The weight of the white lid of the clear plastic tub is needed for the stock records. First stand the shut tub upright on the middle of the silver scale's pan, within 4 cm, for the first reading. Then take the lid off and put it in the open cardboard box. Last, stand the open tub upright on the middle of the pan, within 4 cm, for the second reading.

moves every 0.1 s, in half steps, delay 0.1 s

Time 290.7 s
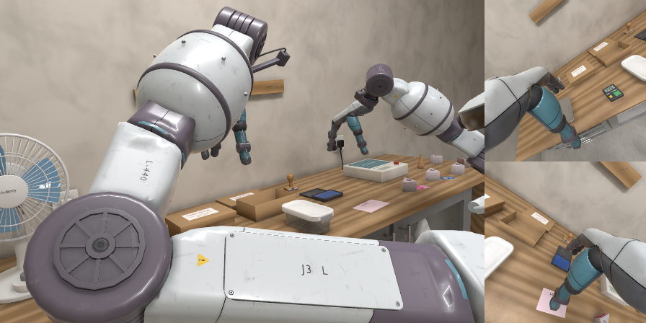C510 R588552552499600500443500582119t521486652i530630654m506630655e697565525 L492530439500600499557499418119t521514652i530370654m506370654e470535326

hold
L504504507500504500500t500497501i500503501m500504500
L514508520500510500500t500495501m500502500
L523512535500520500500t500485504i500510503m500505501
L533518550500528500500t500499500i500501500m500501500
L538522559500532500500m500501500
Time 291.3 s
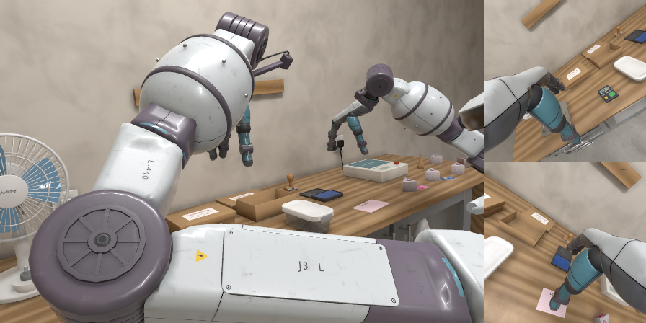C510 R589552552499600500443500582119t521486652i530630654m506630655e697565525 L497532446500600499546499411108t521504655i530378656m506374655e469536331

L541524564500536500500i500496499e494500541
L544526565502538499500
L545526566502538499500
R500500500 L546526568502538499500
L544526569502538499500
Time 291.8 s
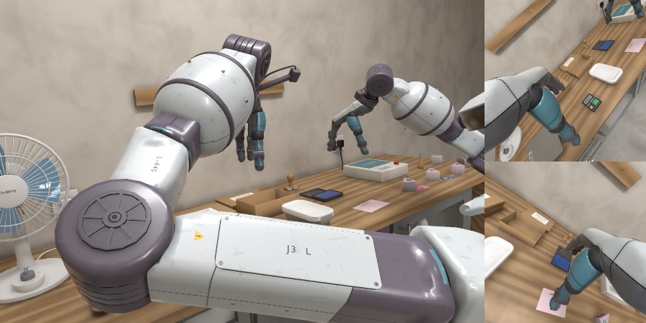C510 R589552552500600500443499582119t521486652i530630654m506630655e697565525 L509539463499600499513499401116t522510653i530374655m506374655e468537345

L543526567502538499500e498510559
L545526566502536499500e501506560
L545526566502536499500e503510566
L545526566502538499500e505512570
L543526567502538499500
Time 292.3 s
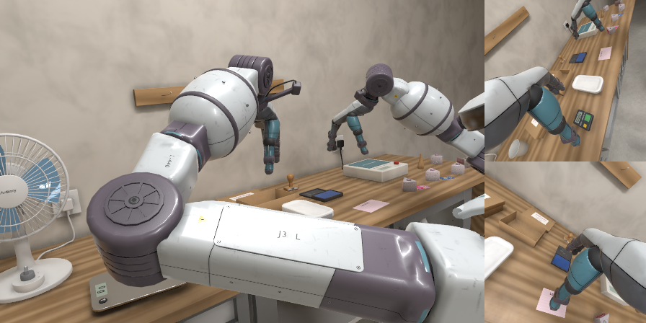C510 R589552552499600500443499582119t521486652i530630654m506630655e697565525 L521546481499600499478499402116t522510653i530374655m506374655e468539363

L543526567500536500500
L545526566500536500500
L545526566502538499500
L545526566502538499500e521516581
L543526567502538499500e525510581
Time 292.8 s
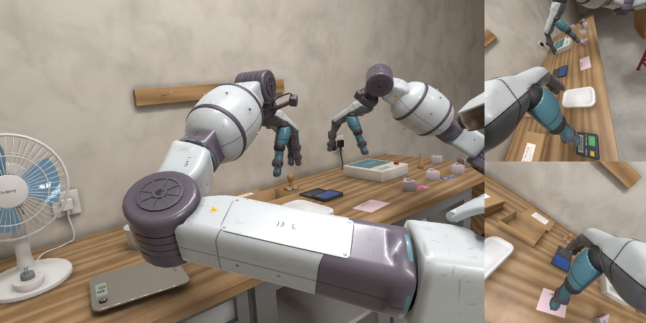C510 R588552552500600500443500582119t521486652i530630654m506630655e697565525 L533553499500600499446499416116t522510653i530374655m506374655e473544385

L545526566500536500500
L545530566500536500500
L541540564500534500500
L536558555502530499500
L524568539503522501500e519538542
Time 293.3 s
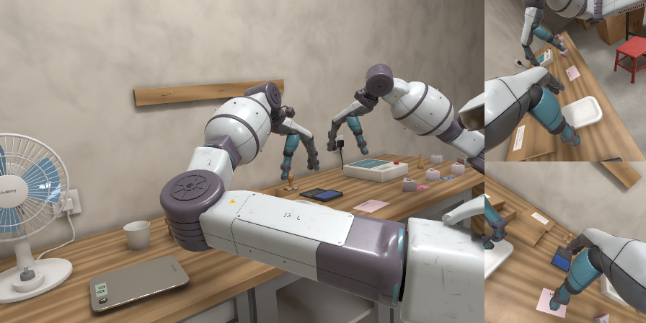C510 R589552552500600500443500582119t521486652i530630654m506630655e697565525 L544563516500600499422500438116t522510653i530374655m506374655e481550406

L512568521501512502500e507534519
L504554507500504500500e499526503
L503542501e496520493
L500522500
hold
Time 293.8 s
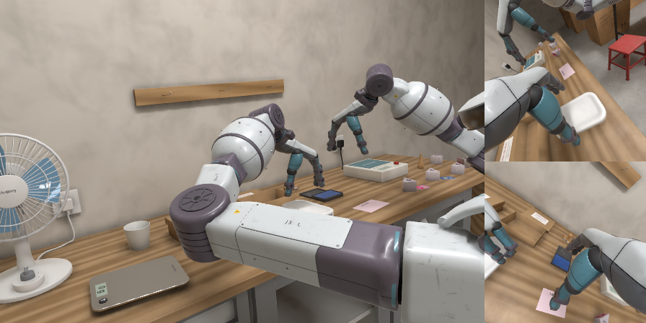C510 R589552552499600500443500582119t521486652i530630654m506630655e697565525 L546576518500600500418500442116t522510653i530374655m506374655e482556408

L500502500
hold
Lt500499501i500499500
L503508501i500501500m500501500
L505522501
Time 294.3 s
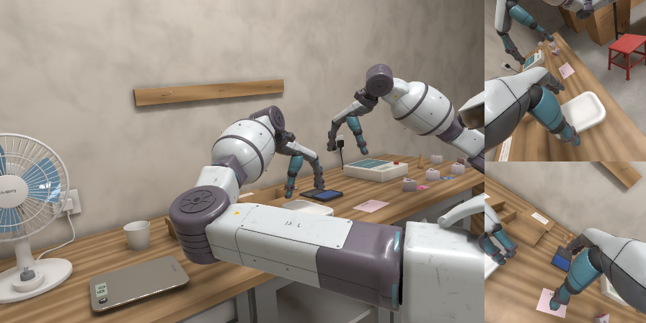C510 R588552552499600500443500582119t521486652i530630654m506630655e697565525 L546577518500600500418500442116t521510653i530374655m506374655e482557408

L505538501
L507550503m500501500
L504554502
L503548501e495522491
L500538500e495516491
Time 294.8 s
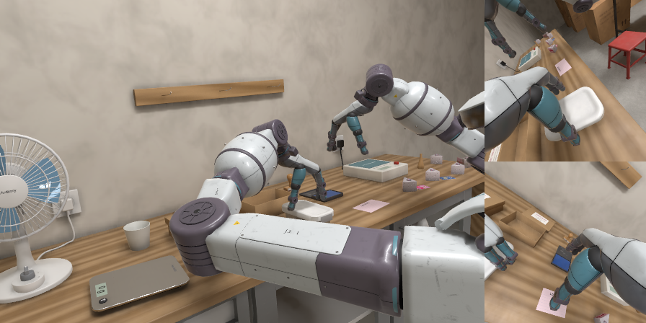C510 R588552552499600500443500582119t521486652i530630654m506630655e697565525 L548589519500600500418500442114t522509653i530375655m506375655e481563407

L500528500e497512495
L500518500
hold
hold
hold
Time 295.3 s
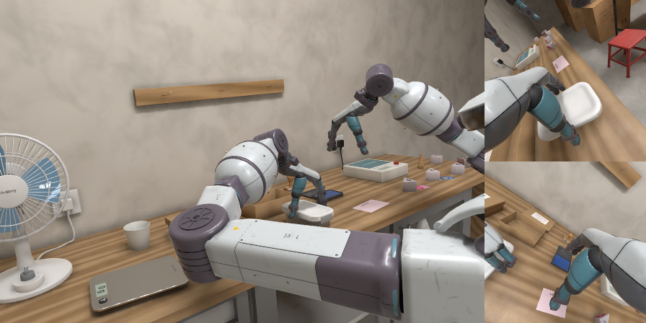C510 R588552552499600500443500582119t521486652i530630654m506630655e697565525 L548593519500600500418500442114t522509653i530375655m506375655e481565407

Lt500497500i500503500m500503500
Lt500493500i500507500m500507500
Lt500491500i500510500m500510500
Lt500490500i500510500m500511500
Lt499500500i500510500m500511500
Lt500495501i500501501m499500500
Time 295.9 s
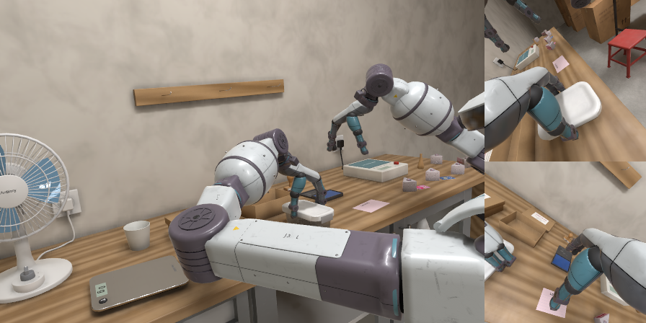C510 R588552552499600500443500582119t521486652i530630654m506630655e697565525 L548593519500600500418500442094t522501653i530387655m506386655e481565407

Lt500480502i500507501m500502500
Lt501465500i500513501m500504500
Lt501467499i500518500m501509499
Li499520500m500511499
Li499522500m500512499
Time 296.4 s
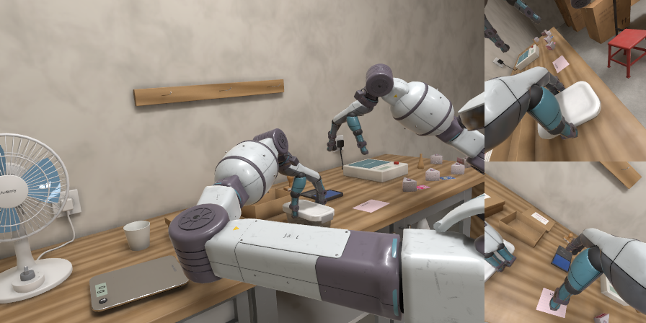C510 R588552552499600500443500582119t521486652i530630654m506630655e697565525 L548593519500600500418500442092t521497654i530386655m506385654e481565407

Li499521500
Lt502470499
L500488500
L500468500
L499442498
L498420497e504458507
L483414487500492500500e496452489
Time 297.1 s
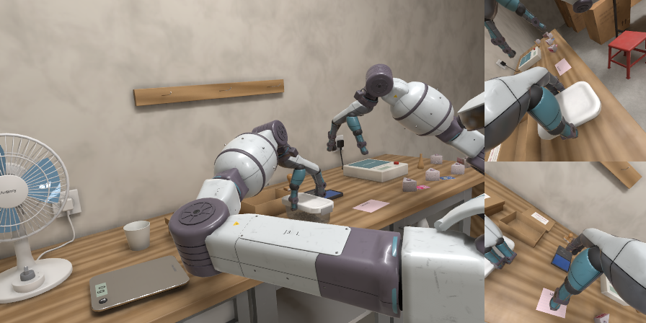C510 R588552552499600500443500582119t521486652i530630654m506630655e697565525 L547583519500600500418500442092t522497654i529386655m506385654e481560408

L458420474500482500500e482456462
L433446459500472500500e469470437
L418476449500466500500e461488416
L411494446500464500500e461494409
L410500444500464500500e465500407
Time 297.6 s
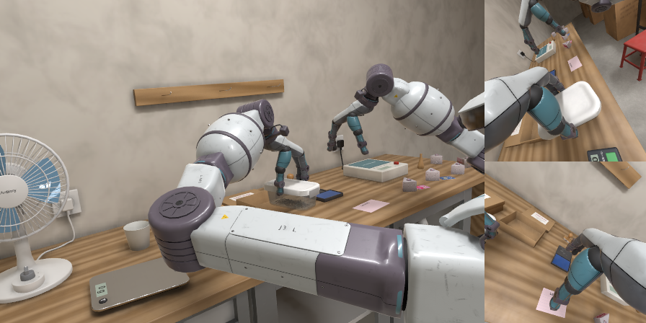C510 R588552552499600500443500582119t521486652i530630654m506630655e697565525 L530571508500600500435500424092t522497654i529386655m506385654e473553391

L410498444500462500500e469500406
L411498446500462500500e475496408
L411498446500464500500e480498412
L412500443500464500500e484496416
L410500444500464500500e488496418
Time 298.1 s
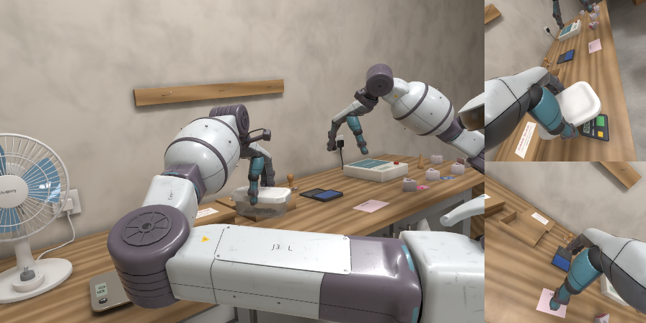C510 R588552552499600500443500582119t521486652i530630654m506630655e697565525 L506571494500600500465500406092t522497654i529386655m506385654e467553366

L411498446500462500500e491500419
L411498446500462500500e494502424
L411500446498464501500e497498429
L411498446498464501500e499500433
L413498445500462500500e501502436
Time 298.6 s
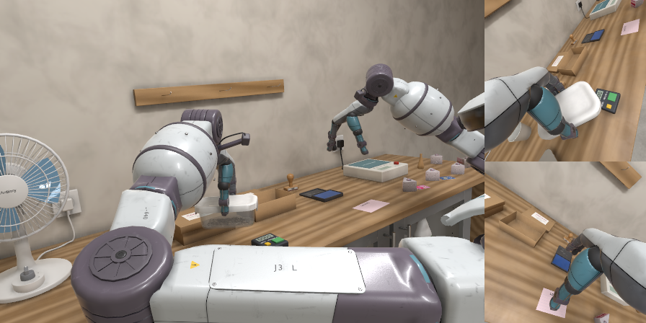C510 R588552552499600500443499582119t521486652i530630654m506630655e697565525 L482571479500600500499500400092t522497654i529386655m506385654e465553346

L413500445500462500500e503498440
L411500446498462501500
L411500446498464501500t500470499
L411500446500464500500
L411500446500462500500
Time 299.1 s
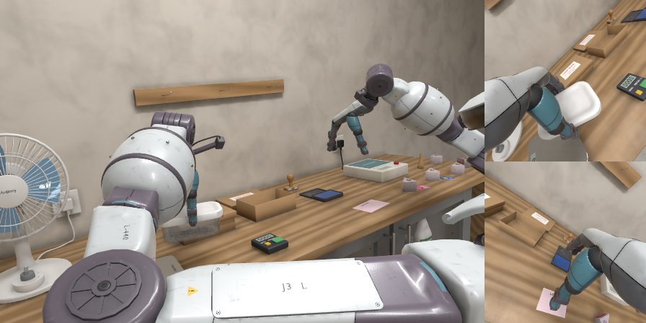C510 R588552552499600500443500582119t521486652i530630654m506630655e697565525 L458571465501600500534500406092t521497654i529386655m506385654e467554331

L411500446499462503500e506498456
L414504447499464503500e507496458
L421512450498466501500
L438530463498474501500
L462546479500484500500
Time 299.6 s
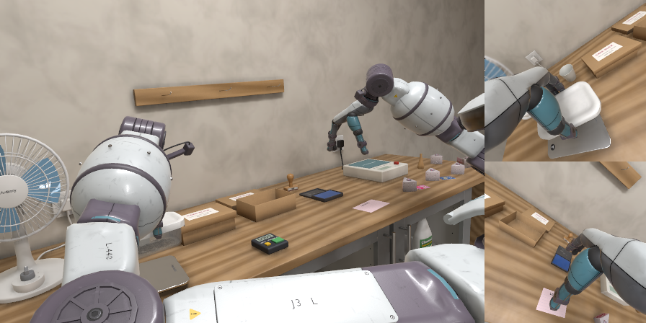C510 R589552552499600500443499582119t521486652i530630654m506630655e697565525 L437574451501600500561500421092t521497654i529386655m506385654e468555322

L483550491
L495540499499498503500
L500522500
L502508499
hold
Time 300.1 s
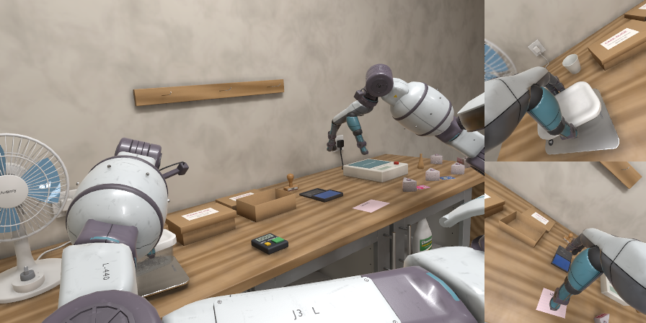C510 R588552552499600500443500582119t521486652i530630654m506630655e697565525 L434583450500600500564500423092t521497654i529386655m506385654e469558319

hold
hold
L501514502
L500526500
L500530500
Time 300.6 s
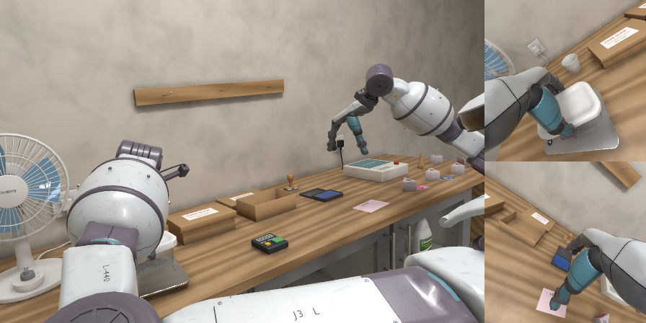C510 R589552552499600500443500582119t521486652i530630654m506630655e697565525 L435586450500600500564500423092t521497654i529386655m506385654e469559319

L500522500
L500512500
hold
hold
R485500490t500503501i500497501m500497500e500484500 Lt501485501i500510501m500505500
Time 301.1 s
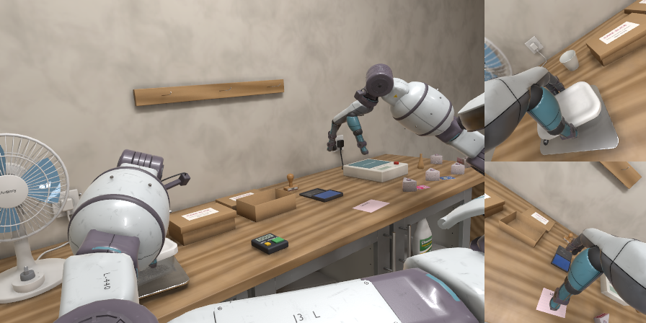C510 R588552552499600500443500582119t521486652i530630654m506630655e697565525 L435589450500600500564500423092t521497654i529386655m506385654e469559318

R466502478t500504501m500499500e494472501 Lt500501500i500501500m500501500
R445502463498498501500t500514504i500491503m500495501 Li500499500m500499500
R430504454t500501500i500499500m500498500
R418504449499500503500 Lt500499500i500499500m500499500
R413504445499500503500e434476507 L498498501t500500501i500499500m500498500
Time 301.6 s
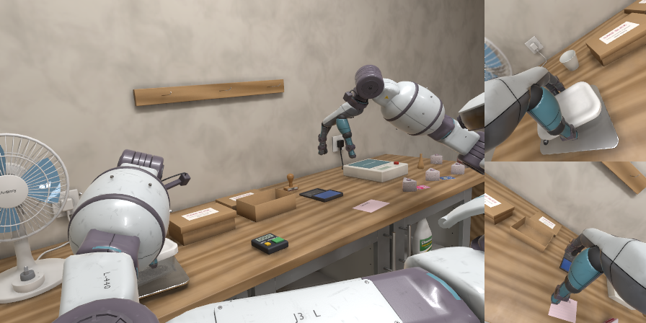C510 R573553543499600499442500582113t521492653i530625655m506626655e686561527 L435589450500600500564500423096t521500654i530384655m505384654e469559318

R411504442499498503500e439464504 L500482500t500504500i500495500m500494500
R414502442499498503500 L499464498502500499500t501508500i500490500m500490500
R414504442 L492452491506500494500t500510499
R410506444498498504500 L482452485511500487500t500506499
R409504443 L470468478517500478500
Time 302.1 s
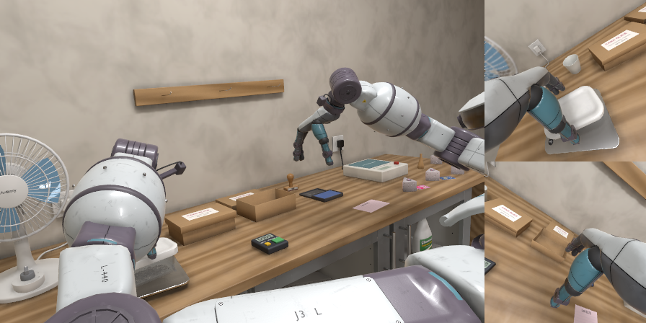C510 R550554527497600498441500581116t521490653i530626654m506626655e667555528 L433580449504600504564500423116t521510653i530374655m505374654e469558317

R411504442 L465490472521500473500
R411504442499500503500e423474488 L462502467523500472500
R411504442498498504500e432458485 L462504467525500471500
R412502443e429466482 L461502470525500471500
R412502443e419482479 L461504470523500472500
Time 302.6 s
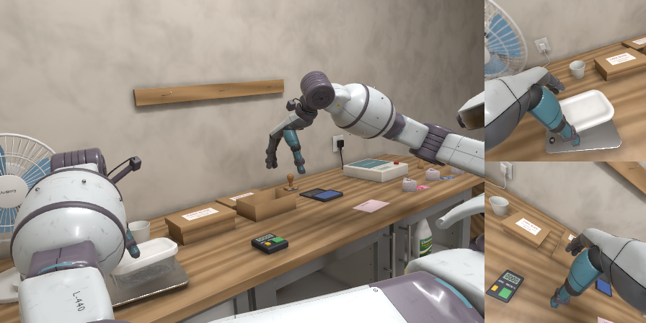C510 R526555512495600496440500580116t521490653i530627654m506627655e645548524 L425578442529593523563499423116t521510653i530374655m505373654e472560309

R412506443499500503500e416496476 L461508470523500472500
R410504444498498504500 L461504470525500471500
R412506443 L463506469525500471500
R412502443500498504500 L463504469524500474500e503502489
R413502441e436462464 L464506471523500472500
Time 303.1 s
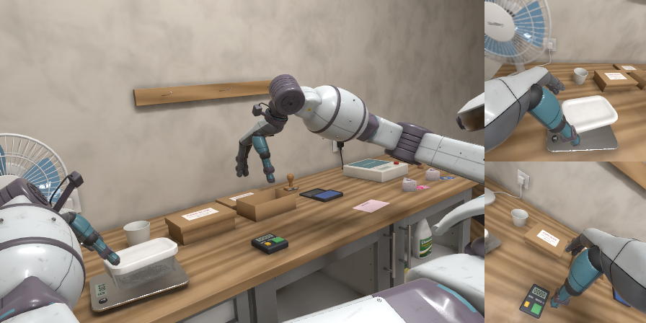C510 R502556496494600495439501579116t521490653i530627654m506627655e623546516 L415580435551576541563499422116t521510653i530374655m505373654e473563304

R412504443499500503500e435458458 L464504471523500472500e498508501
R412504443498500504500 L466512474523500472500
R409502443499498505500 L467514476525500471500
R412506443 L475526482523500472500
R412504443500498504500 L483532487523500472500
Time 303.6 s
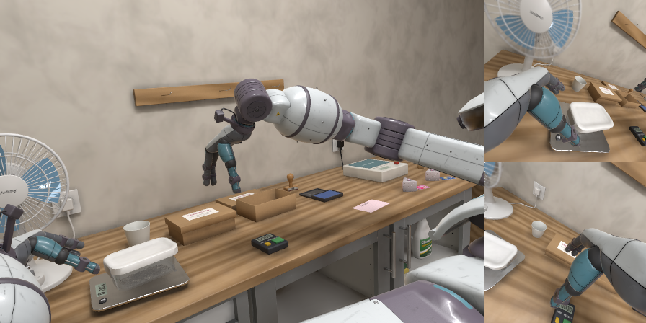C510 R479557481492599493439501579116t521490653i530627654m506627655e603539503 L408581429567550554563500422116t521510653i530374655m505373654e473566305

R411504442e437462438 L490538492521500473500
R415504444498500504500e449440435 L495542496519500474500
R423500450e458434434 L500534500515502479500
R433502459499500505500e463442438 L501526502511502484500
R437506461e464460440 L499520503509500488500
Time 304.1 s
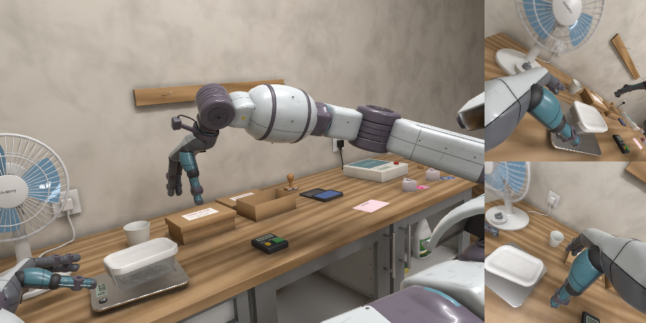C510 R457558466491599492438501578116t521490653i530627654m506627655e588525485 L406589428576526560562500422116t521510653i530374655m505373654e473572307

R437522461500498504500e454494444 L501520502506500491500
R437536461e455514448 L500514500506500494500
R452548471499500503500
R470548481 L500502500
R488540491
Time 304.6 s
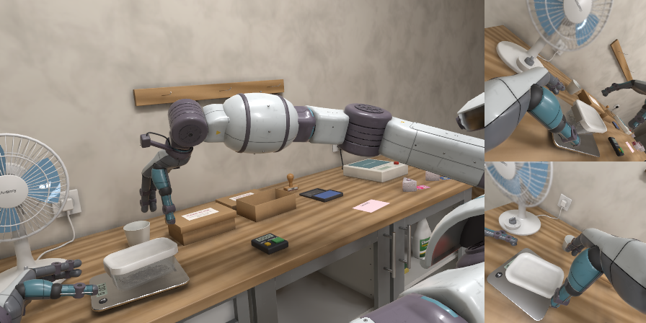C510 R443568457490599491437501578116t521490653i530627654m506627655e577528473 L406592428576519561563500422116t521510653i530374655m505373654e473578308

R495528496
hold
R499504498
hold
L500500500
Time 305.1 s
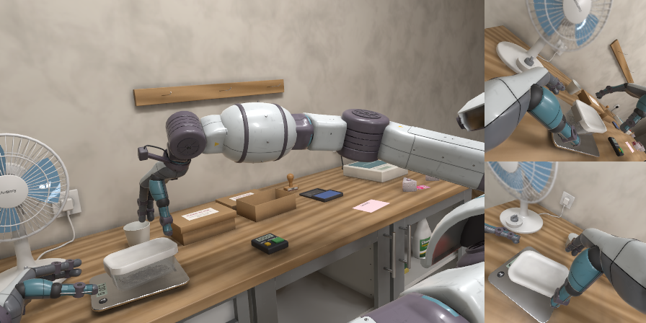C510 R442572457489599491437500578116t521490653i530627654m506627655e577530473 L407592428576520561563500422116t521510653i530374655m505373654e473578308

hold
hold
hold
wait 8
R498510497t500502501i500498501m500498500 L511510510t500499500i500499499m500501500
R498520492 L524520521t500495500i500502500m500504500
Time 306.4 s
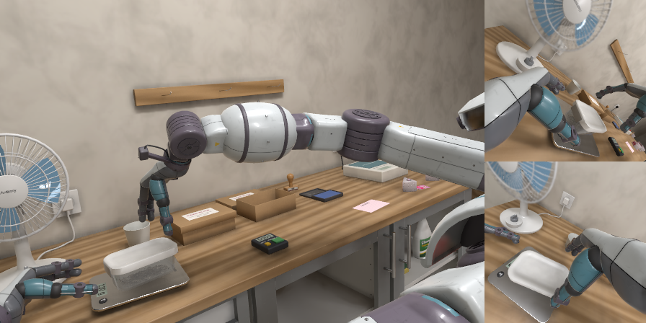C510 R442572457489599491438500578116t521490653i530627654m506626655e577530473 L407592428576520561563500422116t521510653i530374655m505373654e473578308

R498532489i500498500 L538530533t500494500i500505500m500505500
R498538489 L547528539t500495500i500506499m500505500
R500542493500498500500 L550520540t500495500i500503498m500505500e505522492
R500538496i500504498 L546510538m500505500e504522495
R500534500 L543504537t500495500i500494499m500502500e506518494
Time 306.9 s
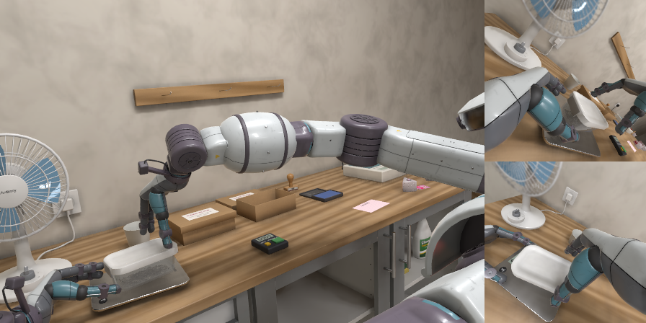C510 R442581454489599491437500578110t521491653i530620656m506625655e576534474 L418598437577520561563500422099t521502653i529384655m506380654e475583305

R500530500 L541500534t500487501i500502501m500506500e504514495
R500524500 L534500526t501500500i500501500m500502500e502514499
R500518500 L526502519501502497500t500503500
Ri500509497 L513500511
Ri501510497 L505502504500500500500m500499500
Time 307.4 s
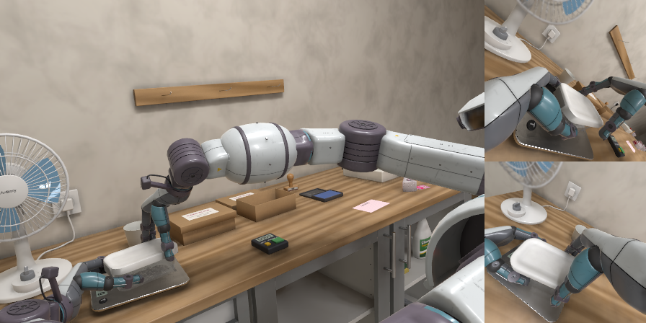C510 R442587454489599491437500578110t521492653i530620656m506625655e576537475 L427599444577519561562500422094t522499654i529384655m506385654e475586305

Ri501511496
Ri500503499 L499500498
Ri500499500
L500500500
Rt500502500i500501499m500497500 Lt500498500i500503500m500504500
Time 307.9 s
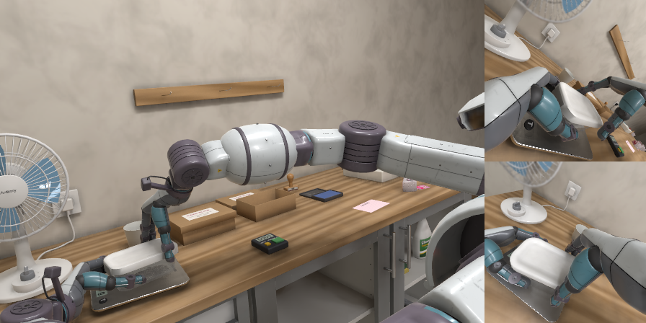C510 R442587454489599491437500578111t521492653i530622656m506625655e576537475 L427599444577519561562500422096t521500653i529384655m506384654e476586305

Rt500505500i500500499m500493500 Lt500494500i500506500m500507500
Rt500508500i500507498m500490500 Lt500491500i500509500m500510500
Rt500510500m500489500 Lt500489500i500510500m500511500
Rt500498500m500489500 Lt500490500i501511500m500511500
Rt500508501i500496501m500498500 Lt500501500i501505500m500511500
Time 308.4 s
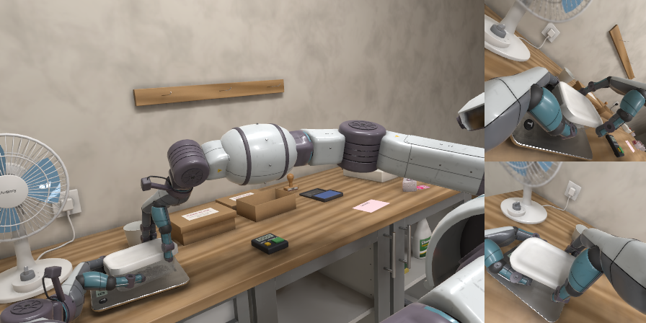C510 R442587454489599491437500578099t522500654i530624655m506615655e576537475 L427599444577519561562500422076t521491653i529394655m506396654e476586305

Rt500522501i500486503m500495500 Lt500497500i500502500m500501500
Rt501536500i500480504m500493500 Lt501482499i500507499m500502499
Rt502531500i500486502m500490500 Lt501468497i500515499m500505499
Rt502531499i499485501m500489499 Lt502466496i500518498m500508498
Lt502465495i500521498m501512498
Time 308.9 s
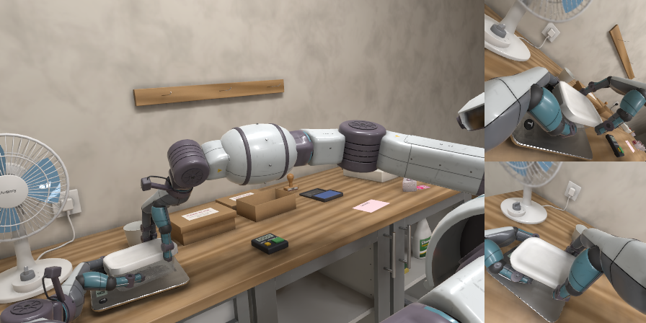C510 R442587454489599491437500578093t521502654i530618657m506614655e576537475 L427599444577519561562500422071t522489653i530397654m506398654e476586305

Li500522498m501513498
hold
Lm500512498
hold
R502496499 L500494500
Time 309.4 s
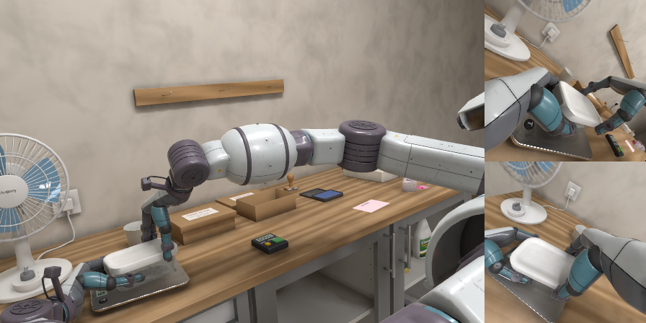C510 R442587454489599491437500578093t521502654i529617657m505613655e576537475 L427599444577519561562500422071t522489653i530398655m506399654e475586305

R502484499 L500486500
R500472500 L500478500e500504500
R500468500 L500476500e503508498
R502470499 L500478500e499506503
R502470499 L500478500e500502500
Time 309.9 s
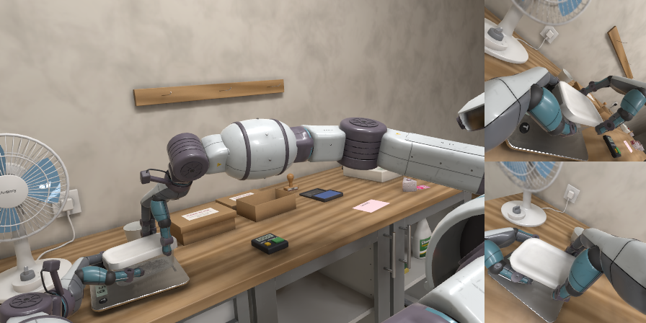C510 R442582454489599491437500578093t521501654i529617657m505613655e576534474 L427594444577519561562500422071t521489653i530397655m506399654e476587305

R500472500 L500482500e500502500
R500474500
R500474500
R500472500
R500460500
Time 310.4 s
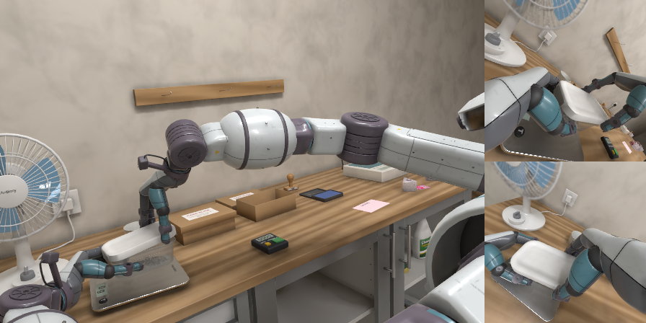C510 R442574455489599491437500578093t522501654i529616657m505613654e576531473 L427592444577519561562500422071t521489653i530398655m506399654e476587305

R502442499
R511428514502500499500
R527426537502500496500
R543444563504502495500
R555474579505502492500
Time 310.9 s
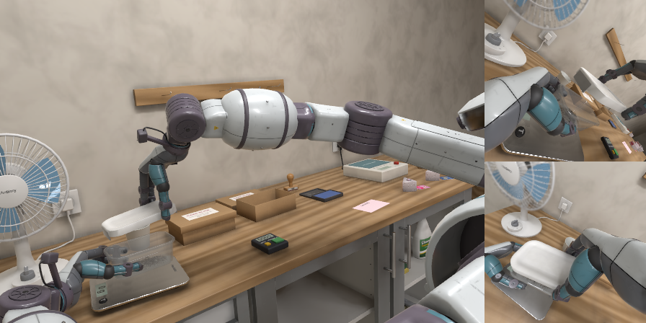C510 R446558459491599493437500578093t522501654i529616657m505613654e580522474 L427592444577519561562500422071t521489653i530397655m506399654e476587305

R561496589506502491500t500532499i500487501m501491499
R562500591506502491500
R561500589505502490500
R562500587505500490500
R562502587505500490500
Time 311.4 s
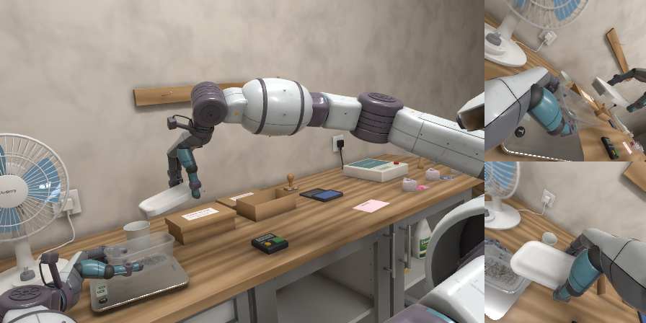C510 R462557483498600499438500579093t520501654i530616657m506613654e594520488 L427592444577519561562500422071t521489653i530397655m506399654e476587305

R561502589506502491500
R561502589506502491500
R561500589505502490500t503532499i499488501
R563500588505502490500
R563500588506502491500
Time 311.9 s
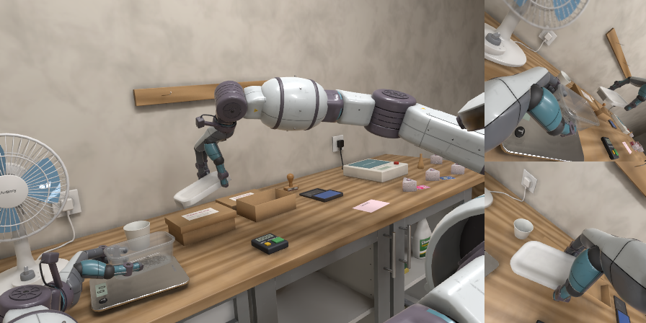C510 R479557507506600504439500579093t520501654i530616657m506613654e607520499 L427592444577519561562500422071t521489653i530397655m506399654e476587305

R561502589506502491500
R561502589506502491500
R561502589506502491500
R563502588506500491500
R562502587505500490500 Lt504466495i499521497
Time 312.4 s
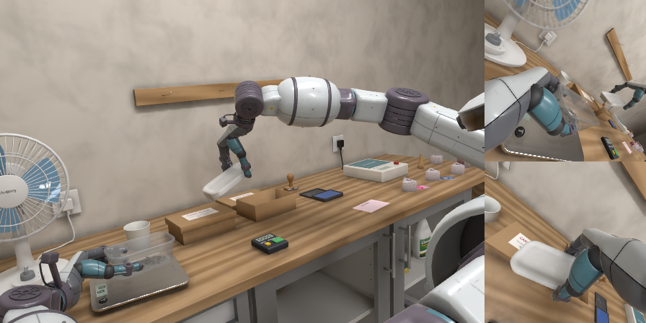C510 R495558531514599510440500580093t521501654i530616657m506613654e620520508 L427592444577519561562500422071t521489653i530397655m506399654e476587305

R563502588505502490500
R561502589506502491500t503532500m500491500
R561500589506502491500
R561504585506502491500
R559508581506502491500
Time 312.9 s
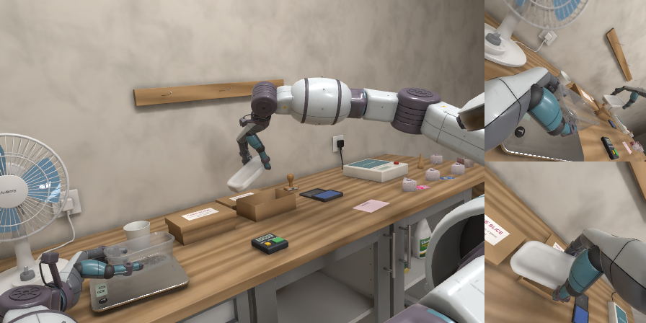C510 R512558555522596515441501581093t521501654i530616657m505613655e631521513 L427592444577519561562500422071t523489653i529397655m505399654e476587305

R547520567506500494500
R532536549504500495500
R517546525
R506540510
R501526502 Lt501466495
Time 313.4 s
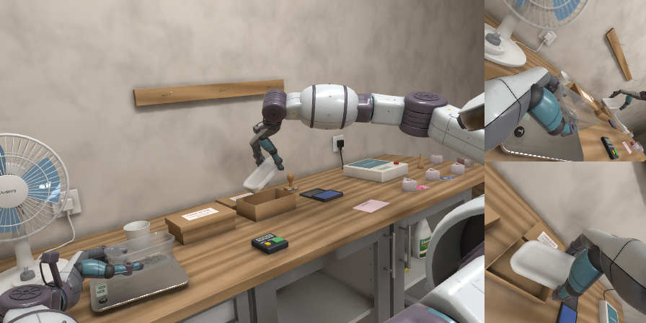C510 R522566569526595518442501581093t521501654i530616657m505613655e636526516 L427592445577519561562500422070t523489653i529397655m505399654e476587305

hold
hold
hold
hold
R502506499499498505500
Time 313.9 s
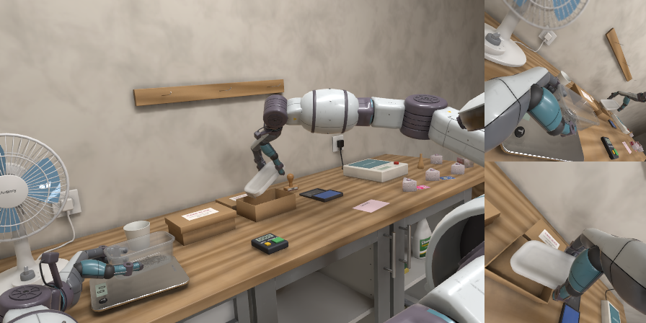C510 R522568569526595518442500581093t521501654i530616657m505613655e636526517 L427592444577519561562500422070t522489653i529397655m505399654e476587305

R502514499496496512500
R503524498492496514500
R503534498494496513500
R501544497
R499546498498500504500
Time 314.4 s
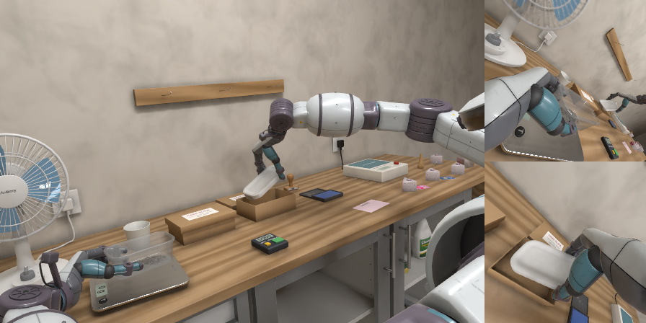C510 R522575568517597516439498580093t521501654i530616657m505613655e643532520 L427592444577519561562500422070t522489653i529397655m505399654e476587305

R496548498498500501500
R497548499
R499540498
R501528497
R500514500
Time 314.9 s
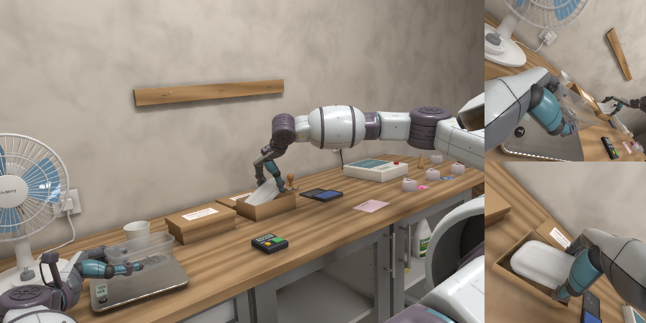C510 R521586568516598515439498579093t521501654i530616657m505613655e643537522 L427592445577519561562500422070t522489653i529397655m505399654e476587305

R500504500
R500500500
hold
Rt502524500i499494501m501493499
Rt501508501i500497501m500498500
Rt500499500i500501500m500501500
hold
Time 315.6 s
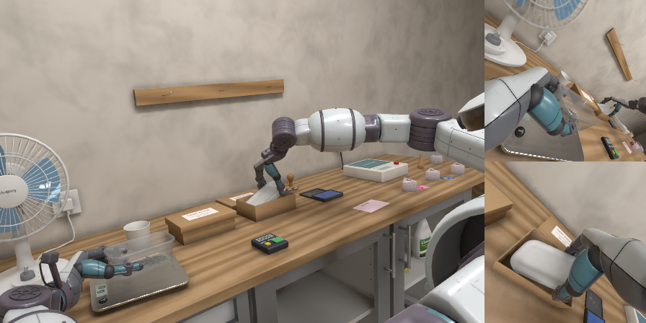C510 R521587568516598515439498579094t522500654i530617657m506613655e643537522 L427592444577519561562500422070t522489653i529397655m505399654e476587305

Rt499500500i500502499m500501500
Rt499500500m500501500
Rt500498500m500503500
Rm500502500
Ri500504499
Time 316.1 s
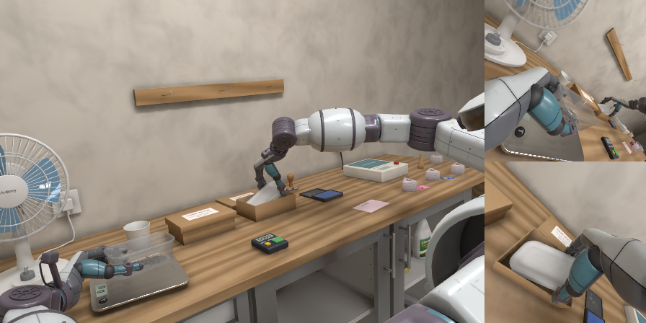C510 R521587568516598515439498579099t521496653i530615657m505616655e643537522 L427592444577519561562500422070t522489653i529397655m505399654e476587305

Rt500501501i500505499
Rt500502501i500506499
hold
Rt500498500i500506499m500504500
Rt500497499i500507498m500507500
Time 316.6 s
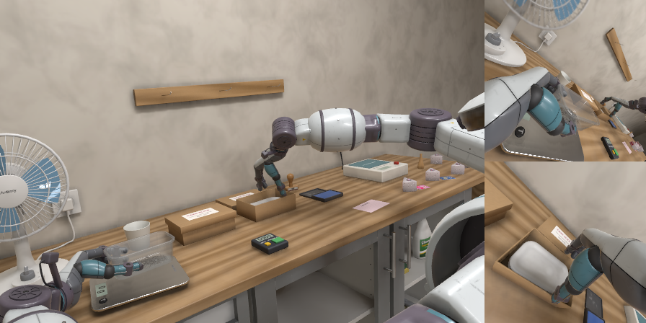C510 R521587568516598515439498579101t521497654i530620656m505617655e643537522 L427592444577519561562500422070t522489653i529397655m505399654e476587305

Rt500497499i500506498
R500498500 L500502500
R500484500t500498500 L500512500e502514503
R500468500i500503499 L500522500e502526508
R502446499i500503499 L500528500t501466495m501512498e506530506
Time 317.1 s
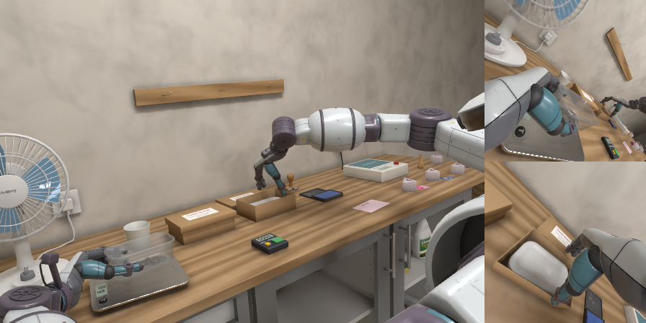C510 R521585568516598515439498579110t521493653i530623656m505623655e643535521 L427593445577519561562500422070t522489653i529397655m505399654e476590305

R502434496i500502499 L500526500e504526507
R510422485 L500520500e503520505
R517420474i500504499 L502512499e504518502
R525432464 L503504501
R527446460
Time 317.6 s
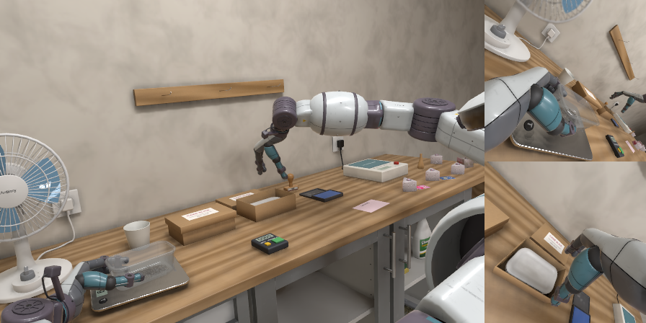C510 R523567564516598515439498579110t521492654i529623656m505623655e646527520 L427599444577519561562500422071t521489653i529397655m506399654e477595306

R525462464i500501499 L500500500
R521470469
R515478479i500497500
R511484487
R503494493
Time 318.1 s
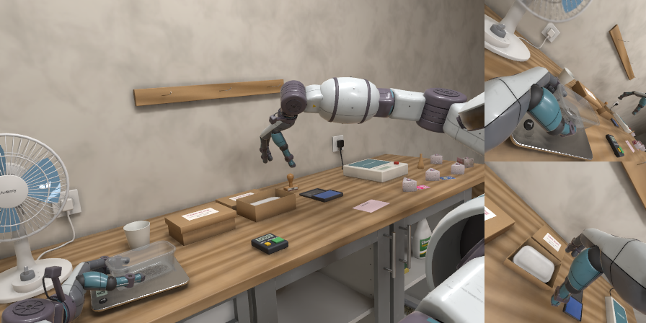C510 R529558556516598515439497579111t521492654i530624655m505623655e652522519 L427599444577519561562500422071t521489653i529397655m506399654e477595306

hold
hold
hold
L500500500t501474497i500516498m500509498
Lt500491500i500505500m500503500
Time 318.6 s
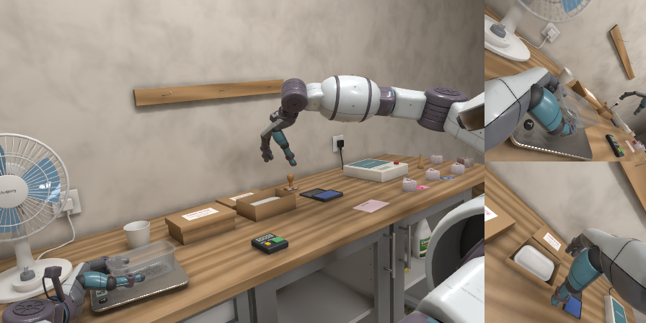C510 R529557555516598515439498579110t521492654i529623655m505623655e651522519 L427599444577519561562500422071t521489653i529397655m506399654e477595306

Lt500501500i500499500m500499500
hold
Li500499500m500499500
R502500499 Lt500501500m500499500
Lt500502500i500497500m500497500
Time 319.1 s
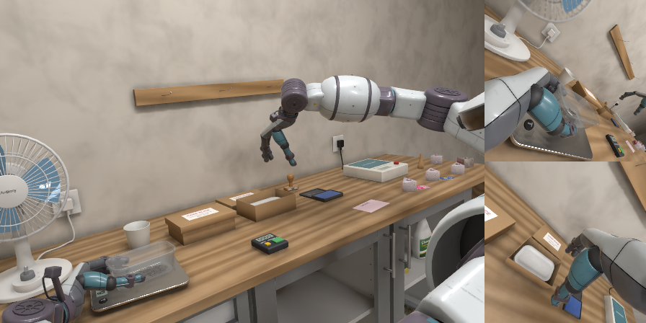C510 R529557555516598515439498579110t521492654i529623655m505623655e651522519 L427599444577519561562500422075t521491653i529395655m506397655e477595306

Lt500506500i500493500m500492500
Lt500508500i500490500m500490500
Lt500509500i500490500m500489500
Li500493500m500492500
hold
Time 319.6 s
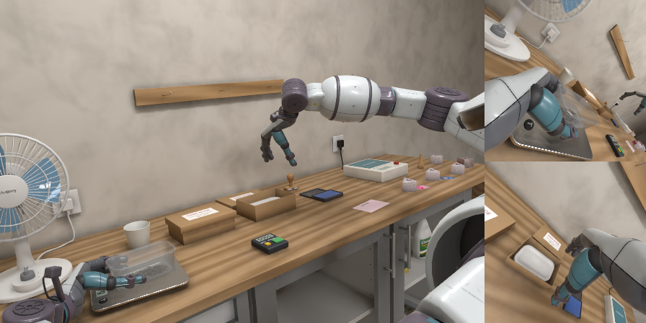C510 R529557555516598515439498579110t521492654i529623655m505623655e651522519 L427599444577519561562500422096t521501653i529384655m506385655e477595306

hold
hold
hold
hold
L499500498
L487498489e502510503
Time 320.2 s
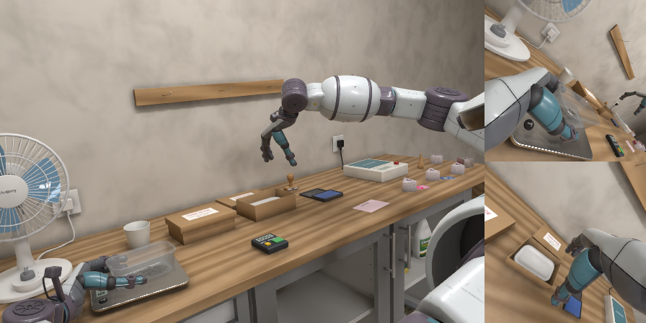C510 R529557555516598515439498579110t521492654i529623655m505623655e651522519 L427599444577519561562500422100t521503653i529382655m505382655e477595306

L470496478e502520511
L456496466e503528517
L446494458e499522522
L442484453e494504520
L444470454e489490521
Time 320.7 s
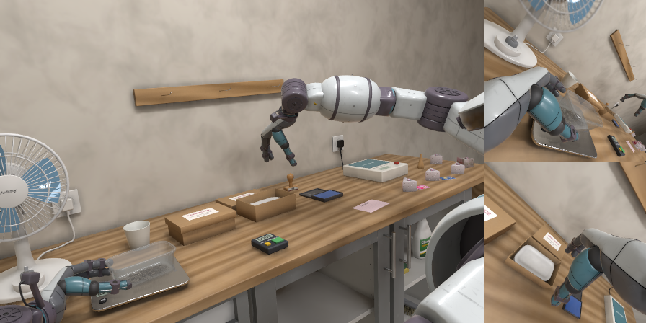C510 R529557555516598515439498579110t521492654i529623655m505623655e652522519 L417598436577519561563500422100t521503653i529382655m505382655e477599310

L454446462e488474514
L465430470e487470513
L475430478e489470509
L481444484e490478511
L486458488e492484510
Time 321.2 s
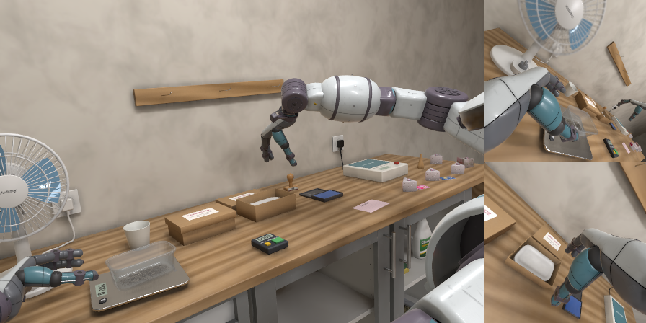C510 R529557555516598515439498579110t521492654i529623655m505623655e651522519 L406583428577519561562500422100t521503653i529382655m505382655e474593314

L488472491e494486506
L495484496
L499494498
hold
hold
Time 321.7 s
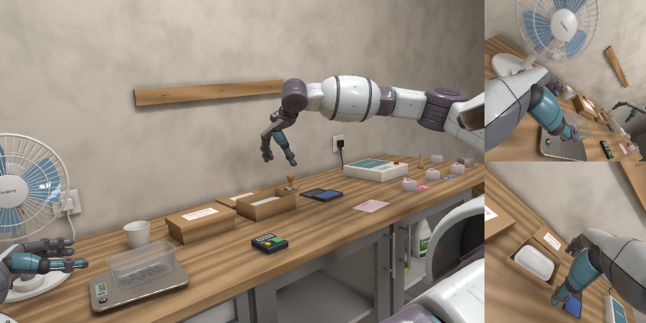C510 R529557555516598515439498579110t521492654i529623655m505623655e651522519 L404577426577519561562500422100t521503653i529382655m505382655e473591314

hold
hold
hold
hold
hold
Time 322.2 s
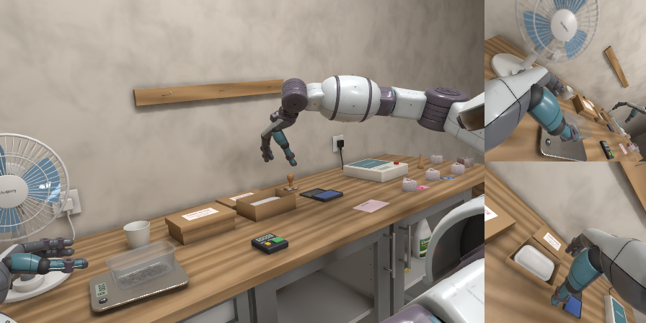C510 R529557555516598515439498579110t521492654i529623655m505623655e651522519 L404577426577519561562500422100t521503653i529382655m505382655e473591314

hold
hold
hold
hold
hold
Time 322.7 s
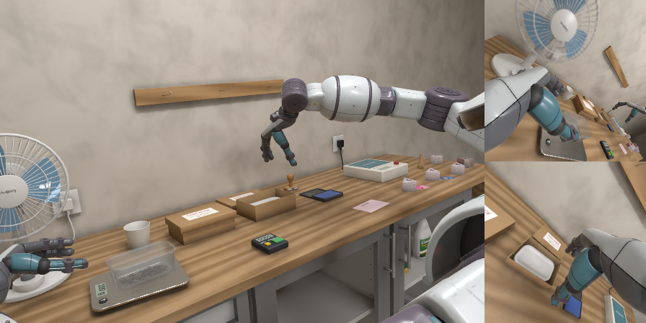C510 R529557555516598515439498579110t521492654i529623655m505623655e651522519 L404577426577519561562500422100t521503653i529382655m505382655e473591314

done
